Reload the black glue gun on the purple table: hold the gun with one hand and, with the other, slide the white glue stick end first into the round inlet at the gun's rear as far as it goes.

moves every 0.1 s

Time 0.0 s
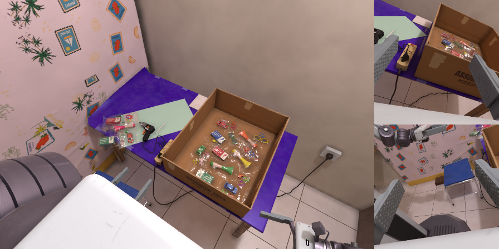C552 R553669281407516533536519591104e620602216 L453683332548516586588488453104e402617240

R499499499
R499494500 L500498504499500501500
R498486502501499499500 L500494510498500502500
R497475505502498498500 L501489520496501503500
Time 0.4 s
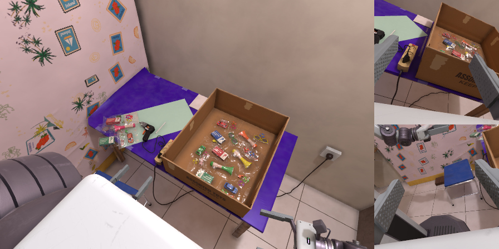C552 R553665282407517532535518592104e621600215 L454682335548519586588489453104e400616242

R495464508503498498500 L502485530494501504500
R494456510503498498500 L502482538493501505500
R494450511503497498500 L502479543492501506500
R494448511503496497500 L503478543492501506500
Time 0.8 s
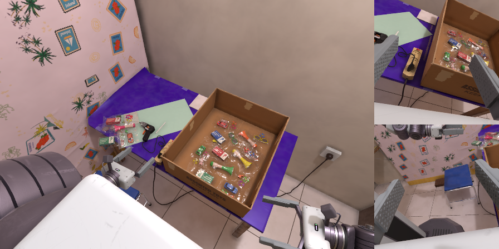C552 R550646286406518529532513594104e627591213 L455674352547531582588491453104e392611254

R493448513504496497495 L503478544492501506500
R491449516504496497500 L503478545491502507500
R489452520504496498489 L502477544491502507500
R487455525505496497500 L502477544492501507500
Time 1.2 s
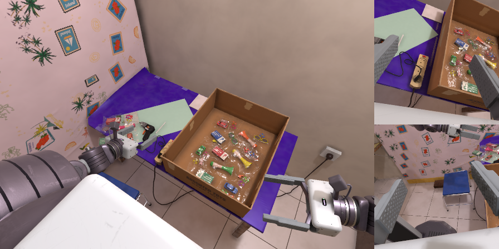C552 R546625294406521525527506596093e630582217 L456665372545546576588493452104e386603274

R485459528505496497491 L503478543492501506500
R483463532505496497500 L503478543491501506500
R482465536505496497486 L503477544491502507494
R482470538505496496500 L503477543492502507500
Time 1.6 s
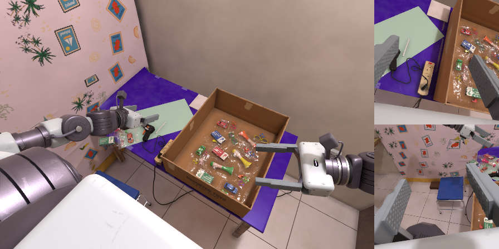C552 R539609309405524521521498598076e629577231 L458656391542559569587496451099e386592296

R481472539505496496485 L502476543492501506490
R479473540505496496500 L501476543492501506500
R480474540505496496485 L501476541492501506490
R480474540505496496500 L502475541492501506500
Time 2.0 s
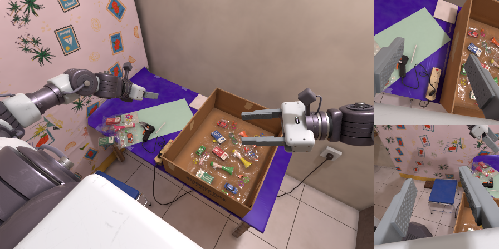C552 R530598327406529516514490599056e622570251 L458646410537570561587497451084e394586314

R480473540505496496485 L503475542492501506485
R481474540505496496500 L504475543493501506500
R481474540505496496487 L504474543493501506485
R481475537505496497500 L504474540494501505500
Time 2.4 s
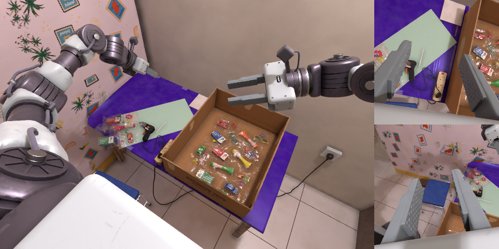C552 R521587345406533512506483598037e610558269 L459637429531580552586499450065e412583332

R483477533505497497493 L505477535495501504492
R487482525504498497500 L504481526496501504500
R491486517503498498500 L503484518497500503500
R496492508 L501490508499500502500
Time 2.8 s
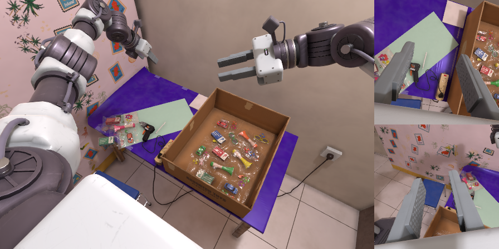C552 R516580355407536509501478598034e597549279 L460630440529584546586499448060e432569345

R498496502 L501495501
hold
L500498497
hold
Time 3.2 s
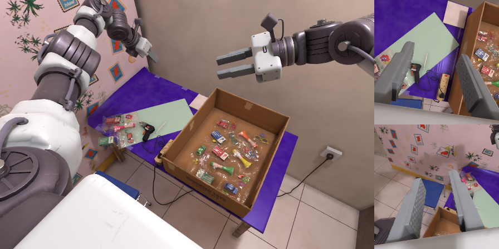C552 R516580356407536510502478597034e595548281 L460630441528584546586500448060e435567347

hold
R501499497
R501499496
R501499496
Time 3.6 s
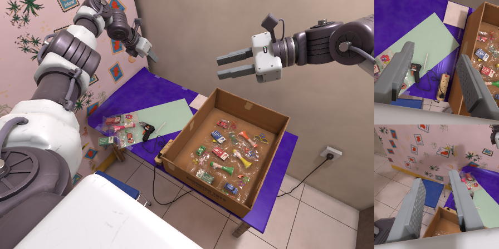C552 R516580356407536510502478597034e596548280 L460630441528584547586500448060e434567347

hold
hold
hold
R500500497 L501500496
R500503497e497503502 L501502496e506502502
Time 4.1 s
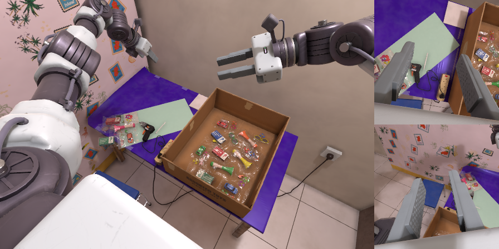C552 R516580355407536510502478597034e596548280 L460630441528584547586500448060e435567347

R500506498e497507502 L501505496e506505502
R501509498e496511502 L501509496e505508502
R501512498e496514503 L500512496e505512502
R500515498e496517503 L500514496e505515501
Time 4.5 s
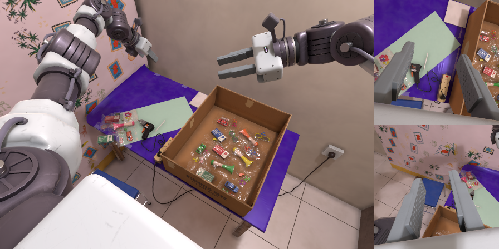C552 R516580356407536510502478597034e596547280 L460630441528584547586500448060e434566347

R499519498e496520503 L501518496e506518502
R500522498e496523503 L501521496e506521502
R500524498e496525502 L501524496e506522502
R500527498e497526502 L501526497e506523501
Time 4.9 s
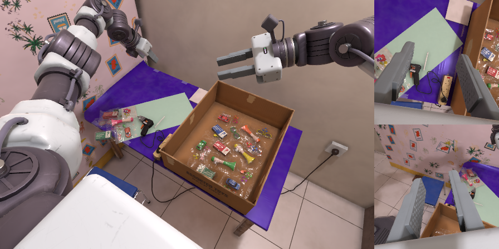C552 R516581356407536510502478597034e596547280 L460631441528584547586500448060e435566347

R500527497e497526502 L500526497e506523501
R501522497e497524502 L500522496e505521501
R501521498e496523503 L500520496e505521501
R500523498e496523503 L501521496e505522501
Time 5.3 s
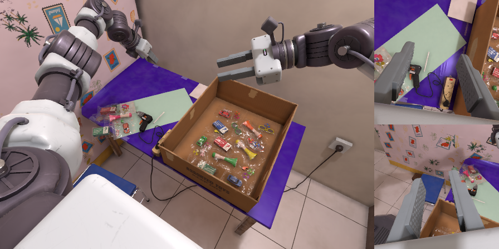C552 R516582356407536510502478597034e596548280 L460631441528584547586500448060e435566347

R500522498e496523503 L501522496e505521501
R500522498e496523502 L501521496e505521502
R500522498e496523502 L500521496e505521501
R500520497e496522502 L501519496e505520501
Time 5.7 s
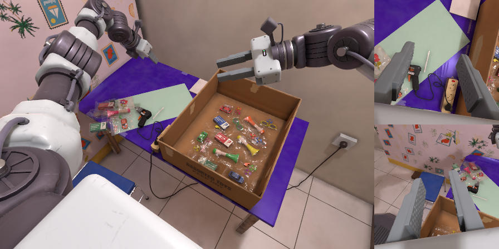C552 R516582356407536510502478597034e596549280 L460631441528584547586500448060e435568347

R500518498e496520502 L501518496e505518502
R500519498e496521502 L501519496e505519502
R500520498e496522502 L500519497e505520502
R500521498e497523502 L500520497e505521502
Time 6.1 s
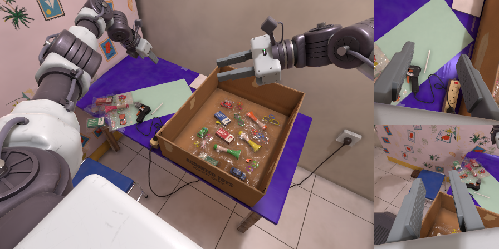C552 R516581356407536510502478597034e596548281 L460631441528584547586500448060e435566347

R500522498e497523502 L501521496e505521501
R501521498e497523502 L501521496e504520501
R501521498e496523502 L500520497e505521501
R500520498e496522502 L500519497e505520501
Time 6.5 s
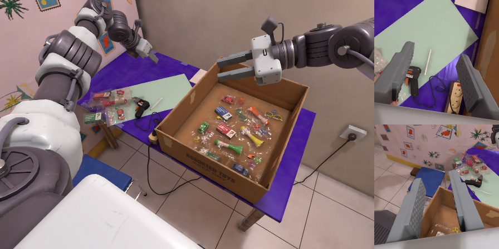C552 R516582356407536510502478597034e596548281 L460631441528584547586500449060e435566347

R499521498e496522502 L501521496e505520501
R500520498e497521502 L501519497e504519501
R500520498e497522502 L500519497e504520501
R501521498e497523502 L500520497e504521501
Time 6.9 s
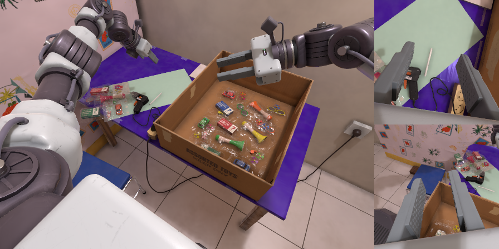C552 R516581356407536510502478597034e596549281 L460631441528584547586500448060e435567347

R500523498e497524502 L501522496e505522501
R500522499e497523502 L501522497e505522501
R500521498e497522502 L501520497e505521501
R500520498e497522502 L500519497e504520501
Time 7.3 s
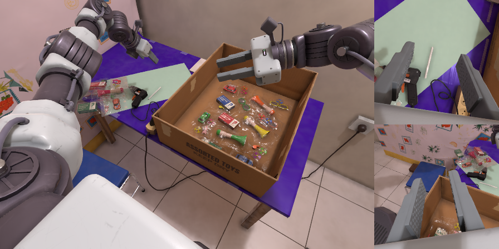C552 R516582356407536510502478597034e596548281 L460631441528584547586500448060e435566347

R500520498e497522502 L500519497e504520501
R500522498e497524502 L500521497e504521501
R500522498e497524502 L501522497e504522501
R501522499e497524502 L501521497e504522501
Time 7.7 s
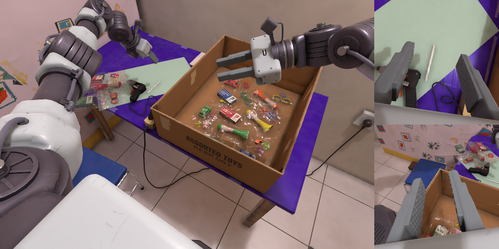C552 R516581356407536510502478597034e596548281 L460631441528584547586500448060e435566347

R501521499e497523502 L501521497e504522501
R500521498e497523502 L501520497e504521501
R500519498e497522502 L500518497e503521501
R500516498e497520502 L500515497e503519501
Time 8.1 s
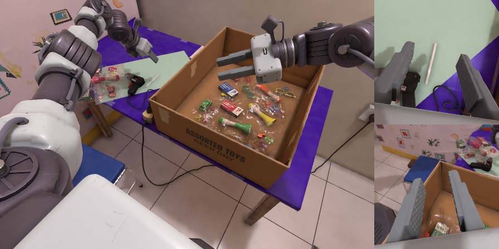C552 R516581356407536510502478597034e596547281 L460630441528584547586500448060e435566347

R500513498e497516502 L500513497e503515501
R500509498e497512502 L501509497e504510501
R500506499e497508502 L501505497e504506501
R500503499
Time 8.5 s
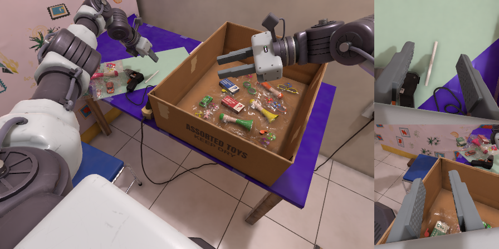C552 R516580356407536510502478597034e596547281 L460629441528584547586500448060e435566347

R500501498
hold
hold
hold
L500508496500500500488
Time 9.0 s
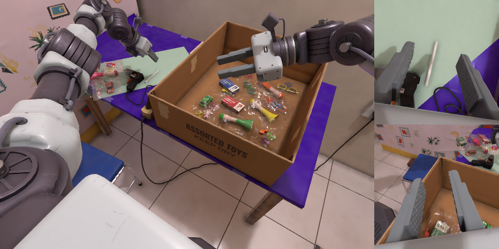C552 R516580356407536510502478597034e596548281 L460629441528584547586500448060e435566347

L501518495500501500466
L502528493
L501534492500501500465
L500533494501501500500
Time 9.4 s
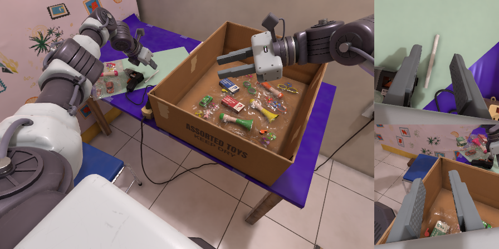C552 R516580356407536510502478597034e596548281 L460641439529584546585499447036e435572346

L501528496501501500479
L501522496
L500516497
L501508497
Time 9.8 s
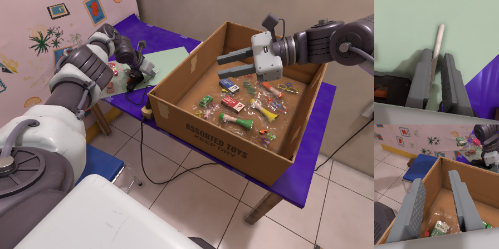C552 R516580356407536510502478597034e596548281 L460652439530584546584500446015e441575347

L501500497
hold
L500498496
hold
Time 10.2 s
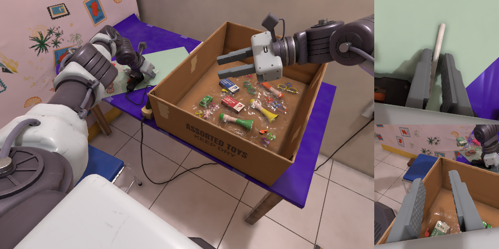C552 R516580356407536510502478597034e596548281 L461652439529584546584500446015e442574347

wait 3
L500499496
L500500496e508497502
L500500497e511495502
L501499497e508497502
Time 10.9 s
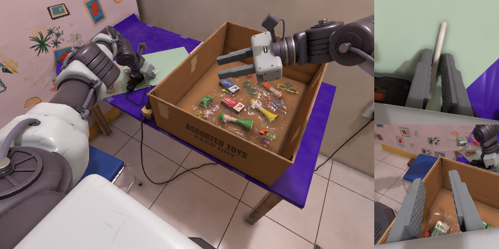C552 R516580356407536510502478597034e596548281 L460653439529584546585500447015e444574348

L501498496e501501500
Le501501500
hold
hold
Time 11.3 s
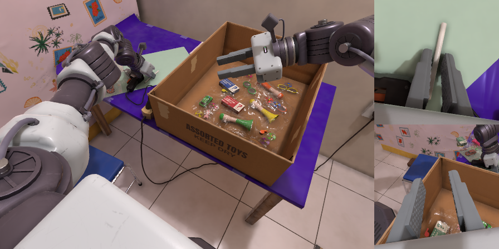C552 R516580356407536510502478597034e596548281 L460653439529584546584500447015e444573348

hold
hold
L501498497e507499501
L502499497500500500493e509499502
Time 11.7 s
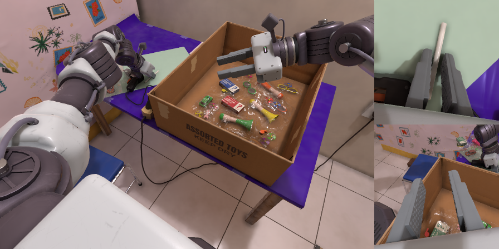C552 R516580356407536510502478597034e596548281 L460653440529584546584500446015e445573348

L502499497500500501493
L501499496500500501493
hold
hold
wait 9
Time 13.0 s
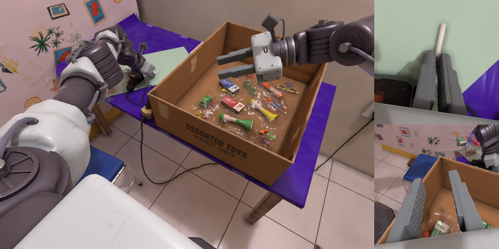C552 R516580356407536510502478597034e596548281 L461653439529584546584500446006e446573348

hold
hold
hold
hold
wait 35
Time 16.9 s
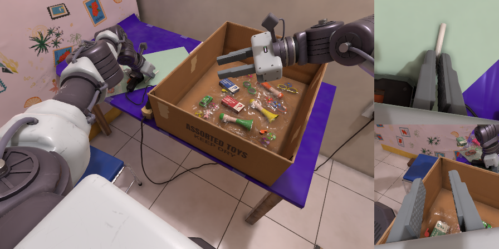C552 R516580356407536510502478597034e596548281 L461653439529584546584500446006e446573348

L501489496501501499500e484503497
R499499498 L501478496501502499500e472501494
R497499498 L500465494502504499500e464495494
L504458489502507498500e466492493
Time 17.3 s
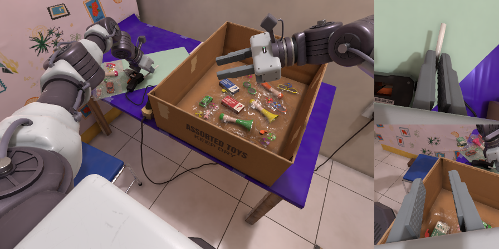C552 R515580356407536510502478597034e596548281 L461644439532583546582500443006e435573346

R498500499 L507458479502509497500e463499488
R498500499500500500497 L509462470503511497500e461504484
R497500499 L511466462504512497500
R497500499 L513468455504513496500
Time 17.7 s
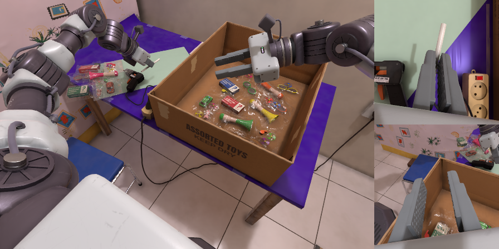C552 R514580356407536510502478597031e595548281 L465628426542579545572501431006e416573338

R497500499 L515471451503514496500
R497500499 L515472451503515496500
R497500499 L516472450503514496500
R496501499 L515471450503514495500
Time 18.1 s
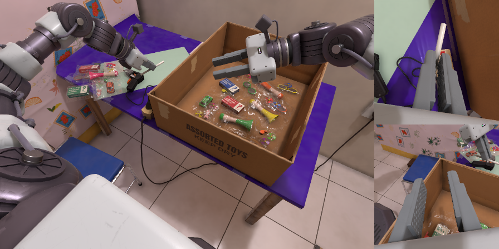C552 R513581356407536510502478597031e595549282 L472616405554574539557502418006e400569328

R496500499500500500497 L515471451504514495500
R497500499 L515471450504514496500
R497500499 L515471450503515496500
R497501499 L515471450503515496500
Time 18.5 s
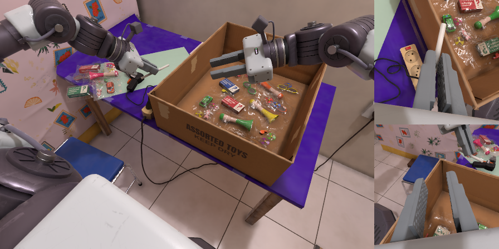C552 R511581357407536510502478598028e594549283 L478604384565569531539505408006e389556319

R497500499 L516471450504515495500
R498500499 L518471450504516495500
R498500499 L523472455504517495500
R498500499 L528475462505517495500
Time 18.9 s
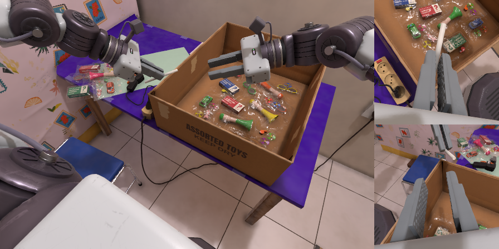C552 R510582357407536510502478598028e593549283 L487593365575564519518509402006e384539311

R498500499 L532481473505517495500
R498499499 L534487484504516495500
L528492492503512496500
R499500499 L520495495502508497500
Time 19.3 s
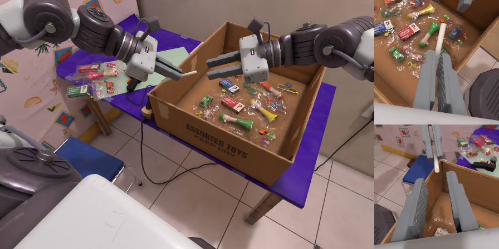C552 R510582357407536510502478598028e593549283 L499588358581558507498514401006e389555318

L511497497501505499500
L505498497
hold
hold
R499499499
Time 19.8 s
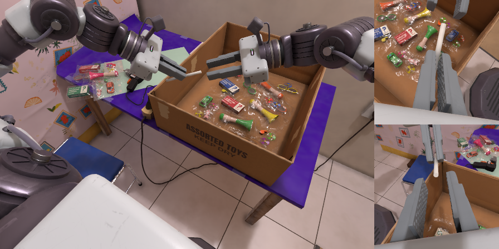C552 R510582357407536510502478598028e593550283 L501588358581558504495515401006e392560322

hold
hold
L500498498
hold
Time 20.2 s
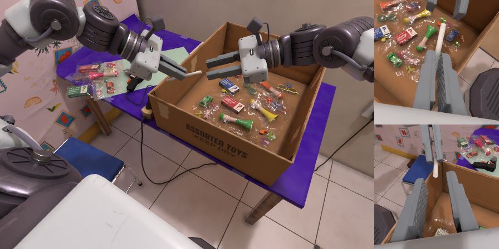C552 R509582357407536510502478598028e592550283 L501588358581558504495514401006e392560322

L500499498
hold
hold
R494501498501500500494
R486503498500500500489
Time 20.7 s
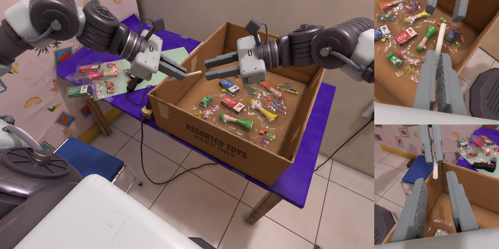C552 R507583357407536510502477597025e592550284 L501588358581558504495515401006e392560322

R480505498500500500500
R479506499500500500492
R482506500
R487505500
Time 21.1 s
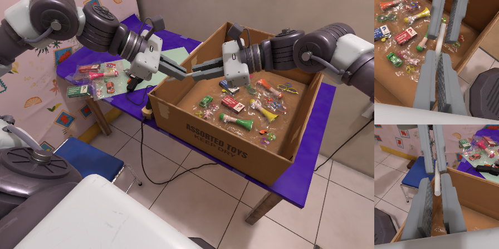C552 R499586357407536509501478598014e588552286 L501588358581558504495514401006e392560322

R493502499
hold
hold
R500499499501500500486
R500499499
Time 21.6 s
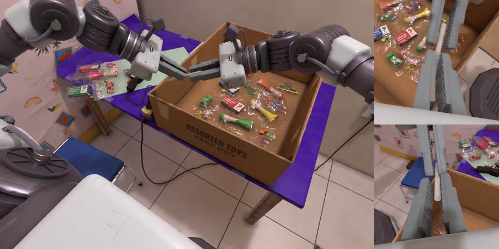C552 R498586357407536510501477597012e587553287 L501588358581558504495514401006e392560322

R500499498500500500500
hold
hold
hold
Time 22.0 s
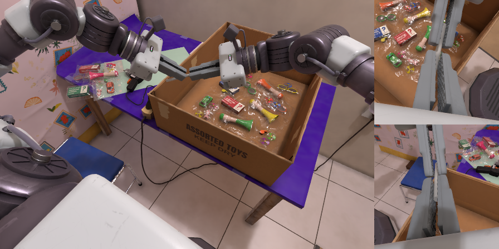C552 R498586357407536510502477597006e587553286 L501588357581558504495514401006e392560322

hold
hold
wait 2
L499499499501500500514
hold
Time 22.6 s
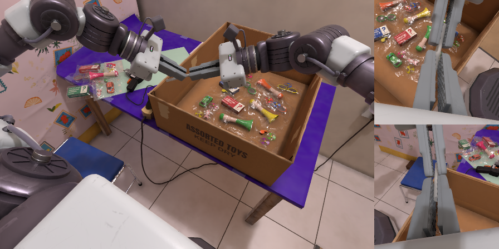C552 R498586357407536510502477597006e587553286 L501588357582558504495515401006e392560322

hold
R501499499
hold
hold
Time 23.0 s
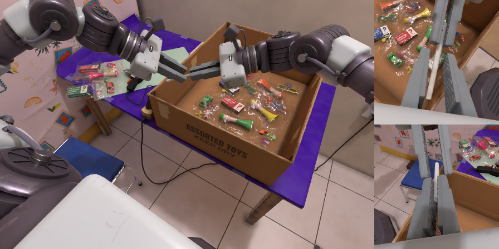C552 R498586357407536510501478597006e587553286 L501588358581558505495515401020e392560322

L497497499500499500503
L489494499500498500500
L479490500499497500508
L469486502498495501500e480440470
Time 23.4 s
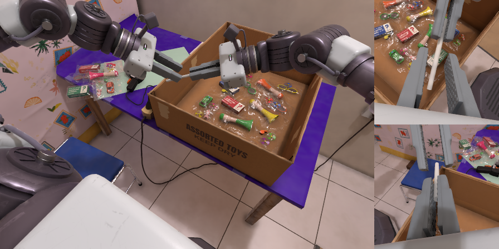C552 R498586357407536509501478597006e587553286 L496586358581558506498514401028e387550316

L466490510498491502506e486446471
L469500521497486502500
L475511529495484502500
L478515532495483503500
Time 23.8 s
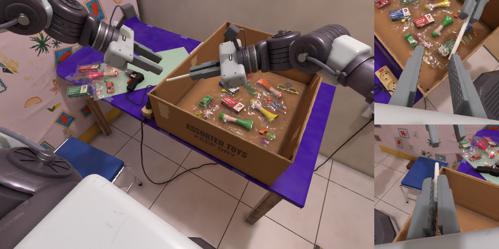C552 R498586357407536510502478597006e587553287 L483585367577561518516509402034e383534308

L480516531496483503504
L480516530496483503500
L479515530496483504500
L479515531496482504500
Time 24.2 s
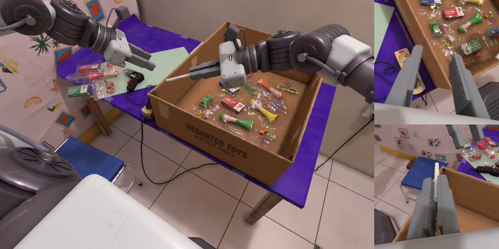C552 R498586357407536510501478597006e587553287 L474593380568566532539504408038e384537310

R500499499500501500500 L479516531496482503503
R500497499500504499500 L479516530496483503500
R500495500501507497500 L479515530496483503500
R500494500501509496500 L478515530496482504500
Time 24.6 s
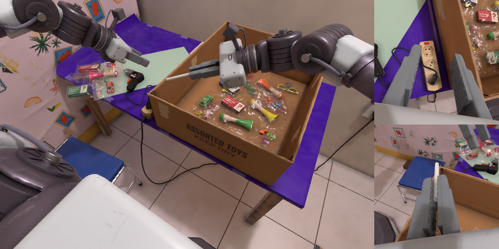C552 R498585357409538515506477597006e589552285 L465600394555571543561500421041e387547315

R500492501502512495500 L477516530496482504504
R499491501502514495500 L478517529496483503500
R500491501502515495500 L479518528496483503500
R501490501502516494500 L479521528495482504500
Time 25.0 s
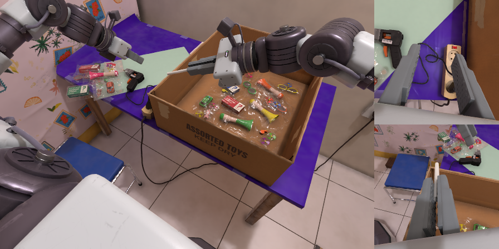C552 R498582358416544533524474594006e595550282 L455608408540577550580498439045e394563323

R501490501502516494500 L479524528495482504503
R501490501502515494500 L479528528496483504500
R501491501502514495500 L480530525496484504500
R501491500502513495500 L482530523497485503500
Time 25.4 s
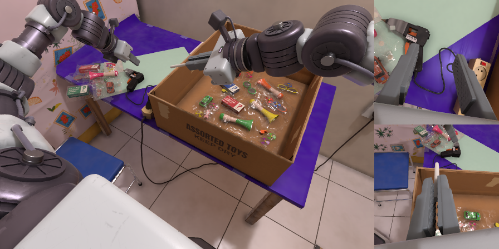C552 R498578360430549552542468585006e596545281 L446620420524582552592498461048e403571330

R501493499501510496500 L486525518498488503500
R501495499501507497500 L489518512499491502500
R501497499501504498500 L494509507500494501503
R500498499500502499500 L498503502500498501500
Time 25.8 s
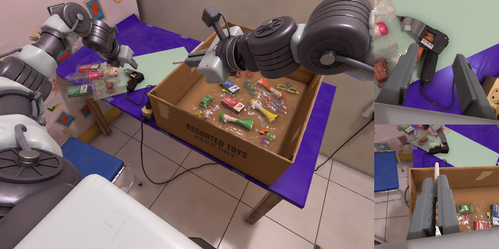C552 R499576360439551560549465580006e594540282 L441629425515584552597499474048e408574333

hold
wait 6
L501498499
hold
hold
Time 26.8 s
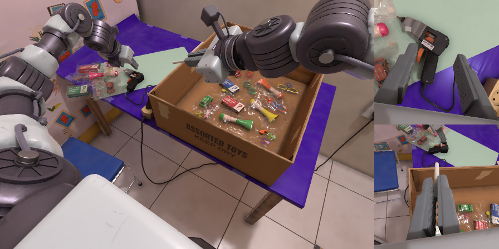C552 R498576360440552561550465579006e594540282 L441629426514584552597500474051e409574333

hold
L499503495500500500497
L498510491500500500493
L497518487
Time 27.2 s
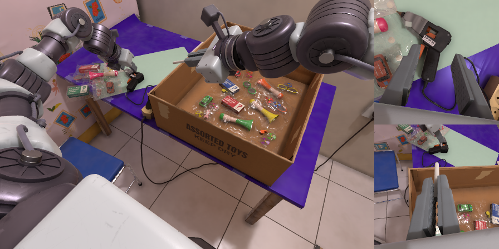C552 R498576360440552561550465579006e594540282 L441632424514584552597500475044e407575332

L497524485500499500497
L497527486
L497526489
L498524494
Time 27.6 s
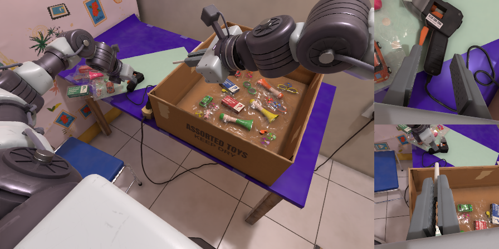C552 R498576360440552561550465579006e594540282 L439644419513584552597500475041e403578327

L500520497500500500497
L501517498
L500513499
L500506499
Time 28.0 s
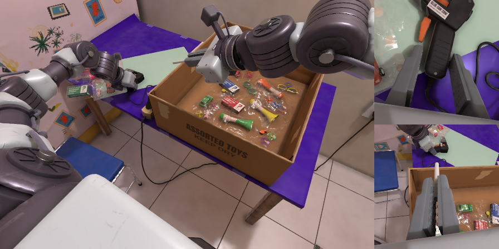C552 R498576360440552561550465579006e594540282 L439651419513585552597500475038e404581327

hold
hold
hold
L500498499500500500462
hold
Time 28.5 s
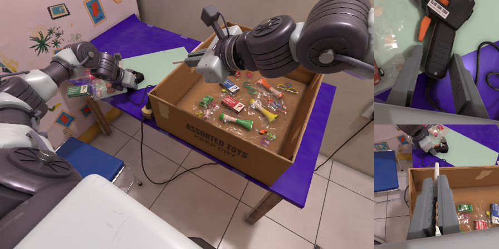C552 R498576360440552561550465579006e594540282 L439651419513585552597500475035e404582327

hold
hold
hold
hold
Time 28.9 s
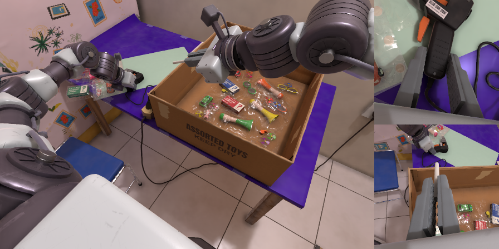C552 R498576360440552561550465579006e594540282 L439651419513585552597500475029e404582327

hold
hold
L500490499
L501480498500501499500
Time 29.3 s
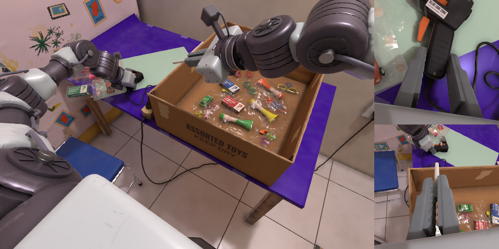C552 R498576360440552561550465579006e594540282 L439649419513585552597500475028e404581327

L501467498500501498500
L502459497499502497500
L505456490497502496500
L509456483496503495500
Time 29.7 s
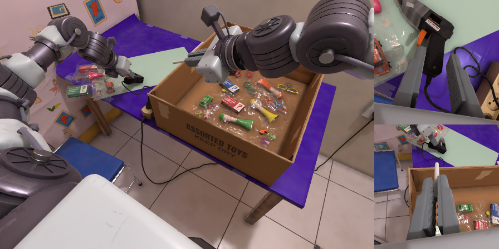C552 R498576360440552561550465579006e594540282 L441632416519585549596494473030e401574327

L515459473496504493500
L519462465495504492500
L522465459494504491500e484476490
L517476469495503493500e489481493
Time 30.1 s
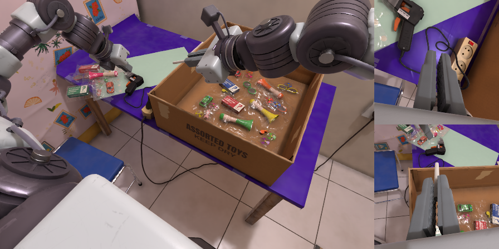C552 R498576360440552561550465579006e594540282 L449617403531585542593482469001e395565324

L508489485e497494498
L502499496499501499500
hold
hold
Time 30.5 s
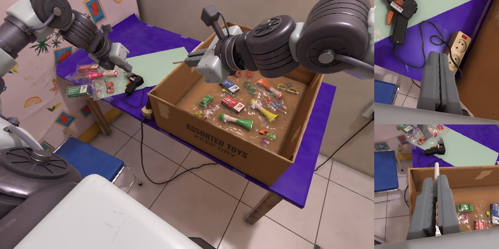C552 R498576360440552561550465579006e594540282 L450616401533585541592480468000e394562323

L500498498
L499501501501500501540
L497505508502500502540
L493510516503499504540
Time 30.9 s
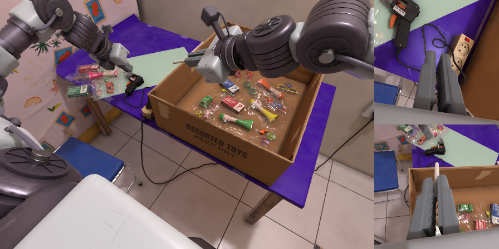C552 R498576360440552561550465579006e594540282 L449618404531585542593482468010e394563324

L489516524504499507540
L487520529505499508536
L487519530505499508500
L488516526505499508500
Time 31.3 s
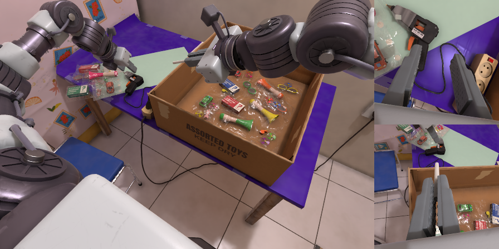C552 R498576360440552561550465579006e594540282 L443626416521585548595495468046e401569328

L491512519504499506500
L495506511503499504500
L498501504
hold
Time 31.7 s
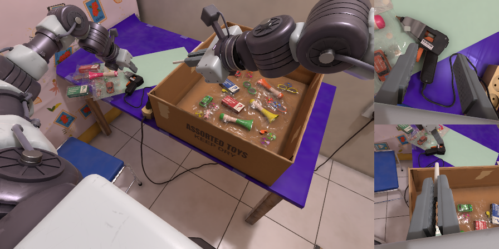C552 R498576360440552561550465579006e594540282 L442629420517585550595500469050e404572330

hold
L499505495500500500497
L498511492500500500494
L496518488
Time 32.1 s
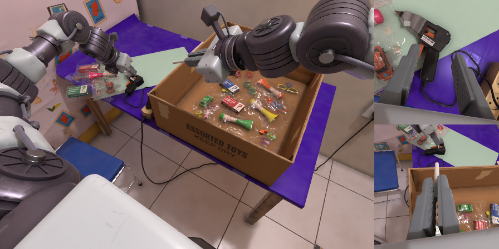C552 R498576360440552561550465579006e594540282 L441633419517585551595500469044e402572329

L495523485500499500496
L495526486
L497526489
L498524494
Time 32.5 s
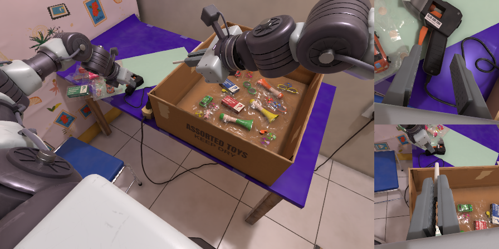C552 R498576360440552561550465579006e594540282 L439644414516585550595500469041e398574325

L499521497501500500497
L500517498
L501513498
L501507499
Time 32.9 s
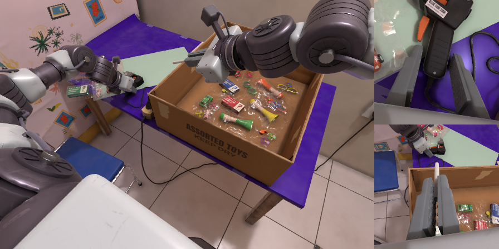C552 R498576360440552561550465579006e594540282 L439652413516585551595500469038e399577324

L500501499
hold
hold
L500498499500500500462
hold
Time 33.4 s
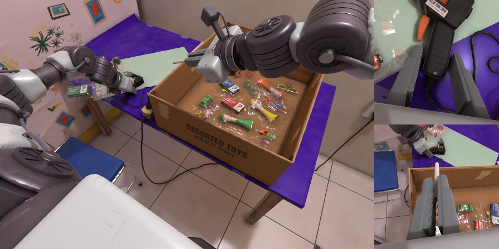C552 R498576360440552561550465579006e594540282 L439652413516585551595500470036e399578324

L500499499
hold
hold
hold
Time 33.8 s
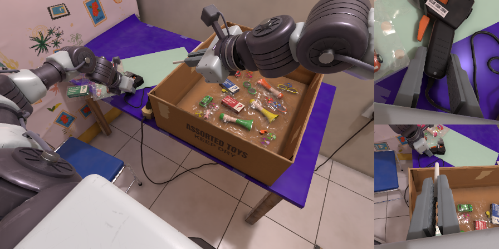C552 R498576360440552561550465579006e594540282 L439652414516584551595500469029e399578324

hold
hold
hold
hold
L500490499
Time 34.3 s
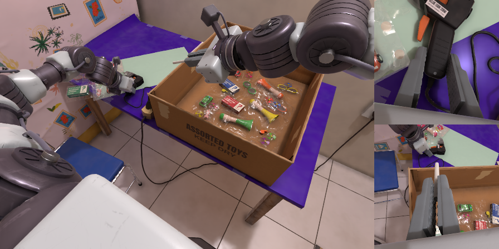C552 R498576360440552561550465579006e594540282 L439652413516585551595500469028e399578324

L500481498499500499500
L501468499499501498500
L503461497499501497500
L505456492498501496500
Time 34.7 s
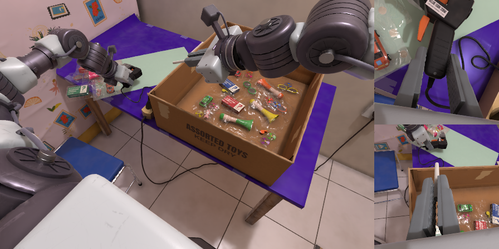C552 R498576360440552561550465579006e594540282 L440638412519585549595496469028e397572324

L510456486497502495500
L515457478496503493500
L519460470495503492500
L522463464495504491500
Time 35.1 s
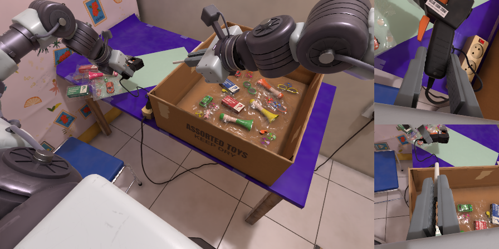C552 R498576360440552561550465579006e594540282 L445623404528585544593487466028e393563322

L524465462495504491500
L525465461494504491500
L525466460494504491500
L525465461494504490500
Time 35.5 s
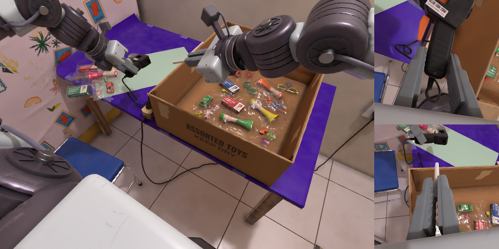C552 R498576360440552561550465579006e594540282 L457607386542584534588471463028e388552317

L525465461494504490500
L525467461494504491500
L525471462495504491500
L526479465495503491500
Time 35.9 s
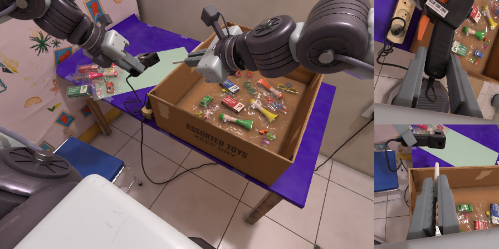C552 R498576360440552561550465579006e594540282 L467594371554580525582457462028e384541311

L525486468496503492500
L521493475497503494500
L515496482498502496500
L509497491
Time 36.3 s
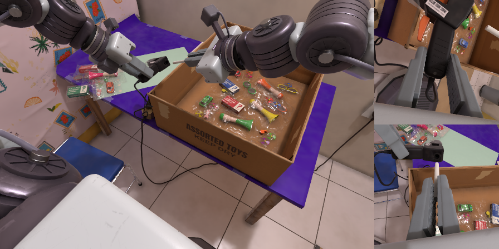C552 R498576360440552561550465579006e594540282 L475592362560577520577450461028e383538309

L503498496499500499500
hold
hold
hold
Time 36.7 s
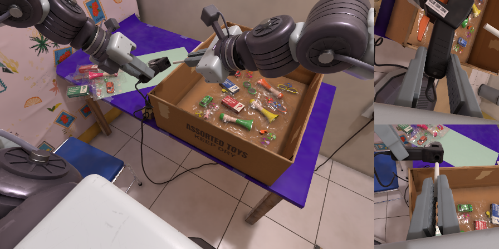C552 R498576360440552561550465579006e594540282 L475592362561577519577449462028e383538309

hold
R499500500
R498501501
R496502502501499501500
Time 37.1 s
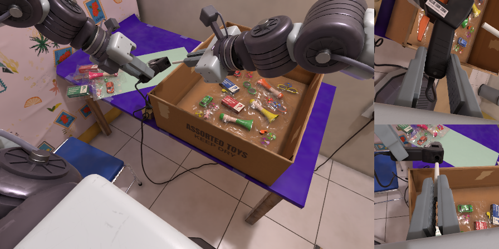C552 R498577361439552561550465579006e593540282 L475592362561577519577449462028e383538309

R496501502
R496501502
R497502501500500501500
R497502502
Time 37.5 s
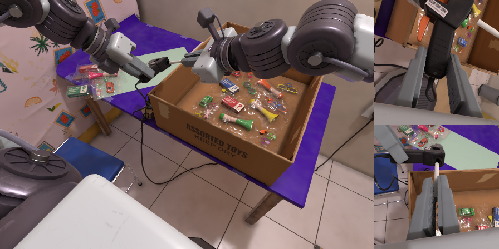C552 R496578362438550560550466580006e592542283 L475592362561577519577449462028e383538309

R497502502 L500499499501500500500
R497502502
R497502502
R497501502
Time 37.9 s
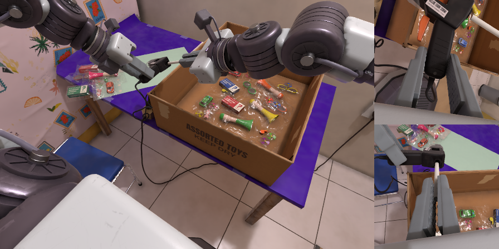C552 R495579364438550560550466580006e590543284 L475592362561577520577449462028e383538309

R496501502
R496502502
R497502502
R498501502
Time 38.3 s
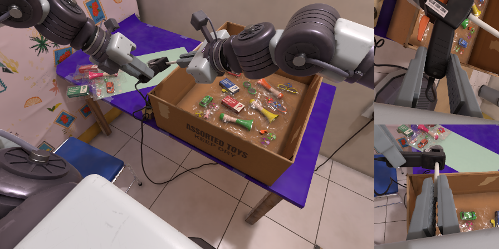C552 R493580365438550560550466580006e589544285 L475592362560577520578449462028e383538309

R497502502
R501499498 L500499498500500500500
L501498498
hold
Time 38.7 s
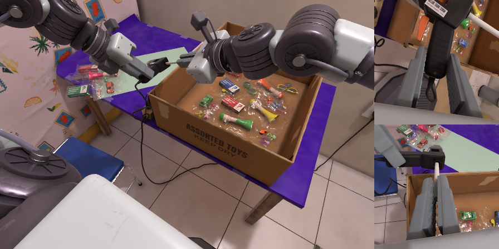C552 R493580365438550560550466580006e589544285 L475592362560577520578449463028e383538309

hold
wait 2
R501498499501499501500
R502497499
hold
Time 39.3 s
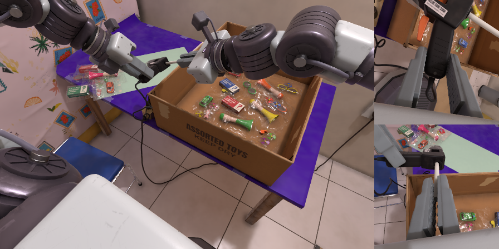C552 R493580365437549560549465580006e589545285 L475592362560577520578449463028e383538309

hold
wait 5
R500499500
R499500501
R498501501
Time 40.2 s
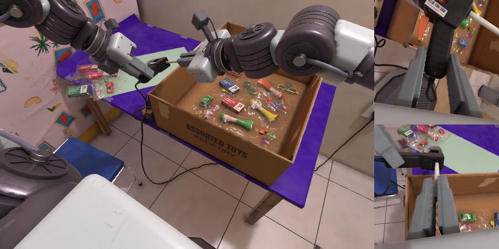C552 R493580366437549560549465580006e589545285 L475592362560577520578449463028e383538309

R497502501
R497502502
R497502502
R497502502
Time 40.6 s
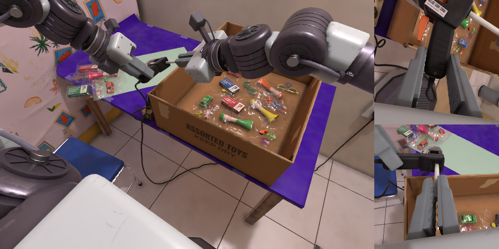C552 R492581367437549560549466580006e587545286 L475592362560577520578449463028e383538309

R497502502
R497502502
R497502502
R497502502
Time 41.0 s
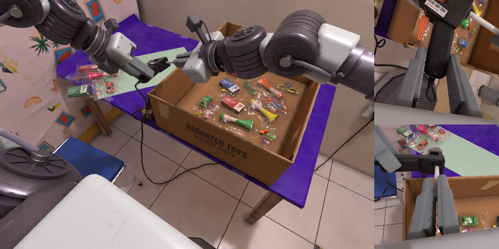C552 R490583368437549560549466580006e585546287 L475592362560577520578449463028e383538309

R497501502
R497501502
R497502502
R497502502
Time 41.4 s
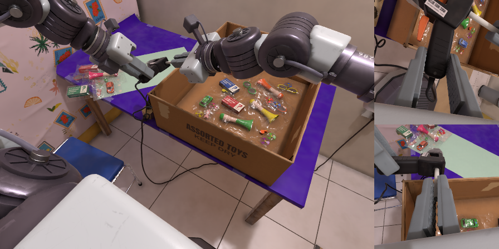C552 R489584370437549560549466580006e584547288 L475592362560577520578449463028e383538309

R497501502
R497501502
R497502502
R497502502
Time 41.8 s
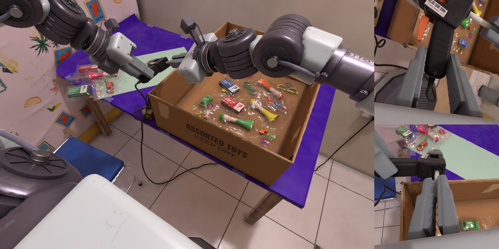C552 R487585371437549560549466580006e582548289 L475592362560577520578449463028e383538309

R497501502
R497501502
R497502502
R497502502
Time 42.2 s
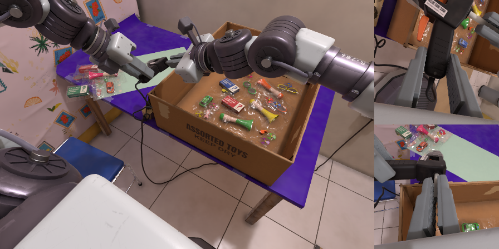C552 R486586373437549560549466580006e580549290 L475592362560577520578449463028e383538309

R497502502
R497502502
R497502503
R502498498 L501498498
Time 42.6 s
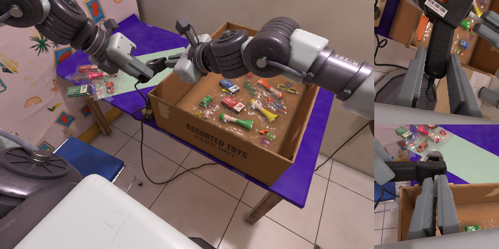C552 R485587374437549560549466580006e578549290 L474593362559578521579450464028e384538309

hold
hold
hold
hold
hold
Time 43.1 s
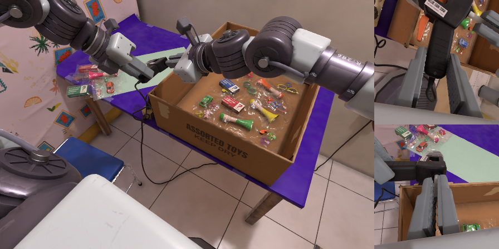C552 R485587373437549560549466580006e579549290 L475592362560577520578449463028e383538309

R501499499500500500516
hold
hold
hold
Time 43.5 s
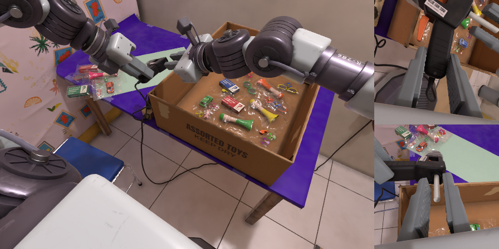C552 R485587373437549560549466580022e579549290 L475592362560577520578449463028e383538309

hold
hold
R503497496500500500504
R507493491
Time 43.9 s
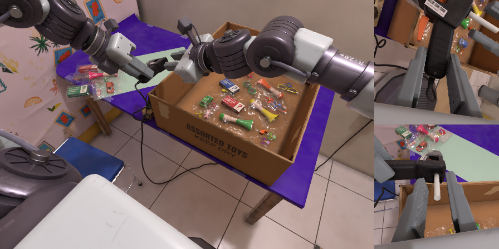C552 R486586372437550560549466580026e579549290 L475592362560577520578449463028e383538309

R514488486500500500507
R519484480
R524482476501500500509 L497499502500499501500
R527482475 L492501509
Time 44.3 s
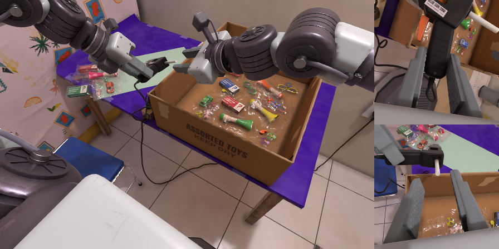C552 R495580364437549561550465579040e589545285 L474592363559578520578450463028e383538309

R529484474500500500507 L485504518501498501500
R530485474 L478507528501497502500
R530486474499499500504 L473511535501496502500
R528487476 L472517538501496502500
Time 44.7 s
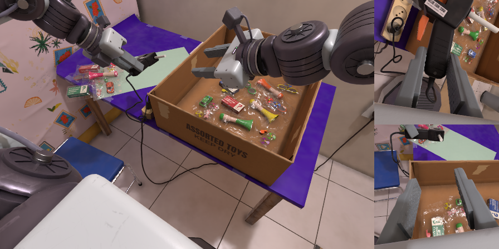C552 R508574354437549560549465580048e602541276 L464597376557579523581452466028e384540311

R523489480 L471522539501496503500
R517491485500500500500 L473527539501496503500
R510494490 L474531538501496503500
L475532536501497503500e519538522
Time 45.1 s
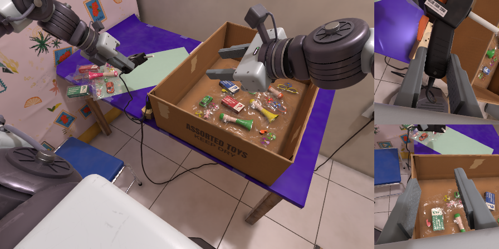C552 R514571348437549560550465580048e609539269 L452609393553581526584454470028e389554318

R501499498500500500503 L476532535501497503500e521528522
R500500499500500500503 L477531536502496503500e522520522
L477532536502496504500e525514524
R500499498 L478532535502496504500e529511525
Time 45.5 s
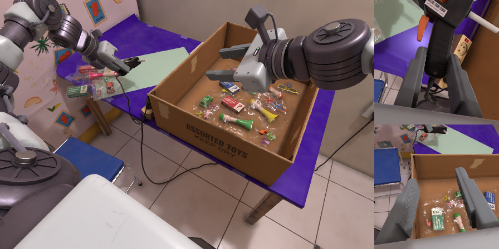C552 R514571348438550560550466580051e610539269 L442624409549583529587458474028e398563327

L482531529503497506500e526510520
L487532520505498509500
L493530511508499511500
L499528503508499512500
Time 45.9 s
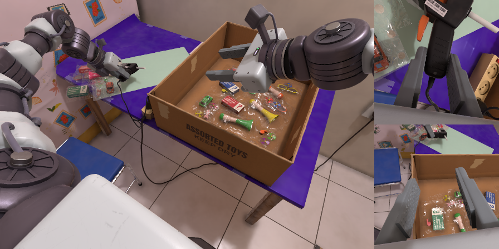C552 R514571348437550560550466580051e610539269 L437638416537586536592472474028e404568331

L502523499508500512500
L503522497508500511500
L502519497508500510500
L502515497507500509500
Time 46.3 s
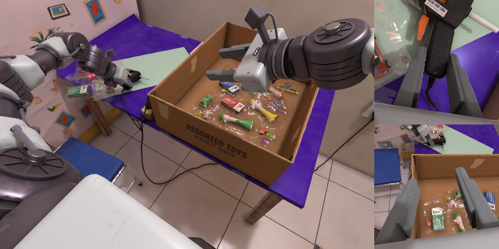C552 R514571348437550560550466580051e610539269 L438648416523586545595490472028e401572328

L501510498505500507500
L501508498505500507500
L501507499504500505500
L500505499502500503500
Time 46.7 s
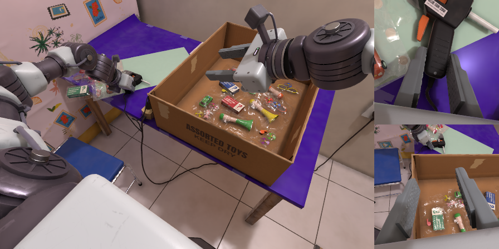C552 R514571348437550560550466580051e609539269 L438652416515585550596500471028e400574327

L500503499
hold
L500501498
hold
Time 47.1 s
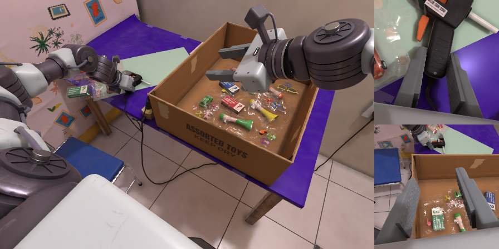C552 R514571348437550560550466580051e609540269 L438652416515585551596501471028e400574327

hold
L500499499500500500500
hold
hold
hold
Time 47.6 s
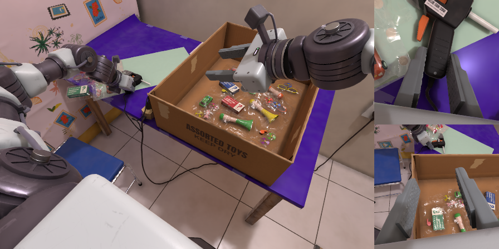C552 R514571348437550560550466580051e609540269 L438652416515585551596500471028e400574326

L501499499500500500510
L501499499500500500506
hold
hold
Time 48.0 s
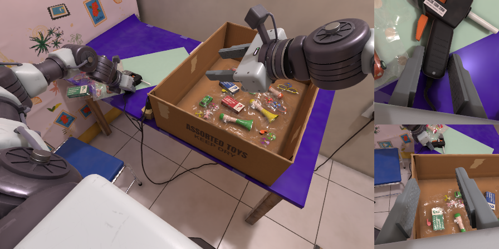C552 R514571348437550560550466580051e609539269 L438652416515585551596500471034e400574326

hold
L500493499500500501500
L500487498499500501506
L500479499
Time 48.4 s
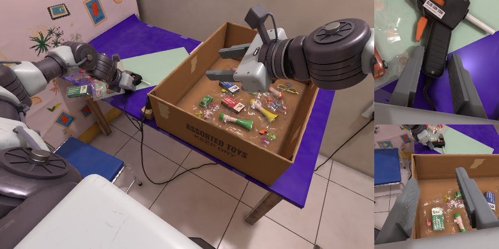C552 R514571348437550560550466580051e610539269 L438650416514585551596501471035e400573326

L500473500500500500515
L501466503
L503462506500500500510
L503463508
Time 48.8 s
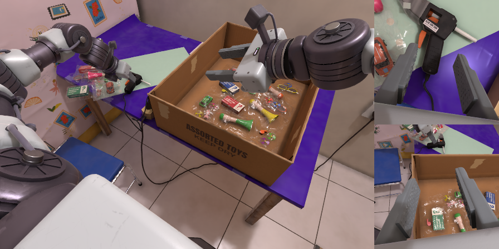C552 R514571348437550560550466580051e610539269 L439636418514585551596501471054e400568328

L503469507500500500506
L503476505
L502483504
L501491502
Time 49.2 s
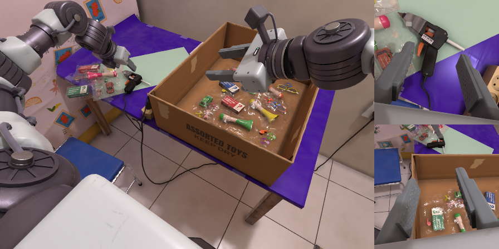C552 R514571348437550560550466580051e609539269 L439626420514585551596501471060e402566330

hold
hold
hold
hold
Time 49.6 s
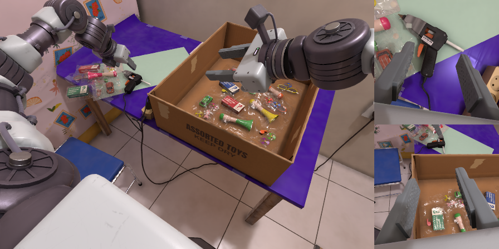C552 R514571348437550560550466580051e609539269 L440625421514585551596501471060e402566331

hold
hold
hold
hold
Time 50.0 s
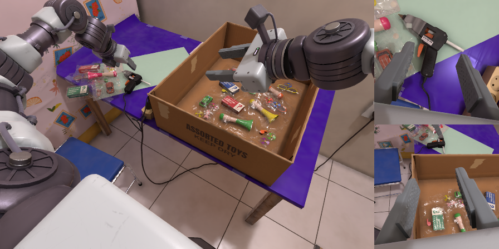C552 R514571348437550560550466580051e609539269 L440625421514585551596501471060e402566331

done
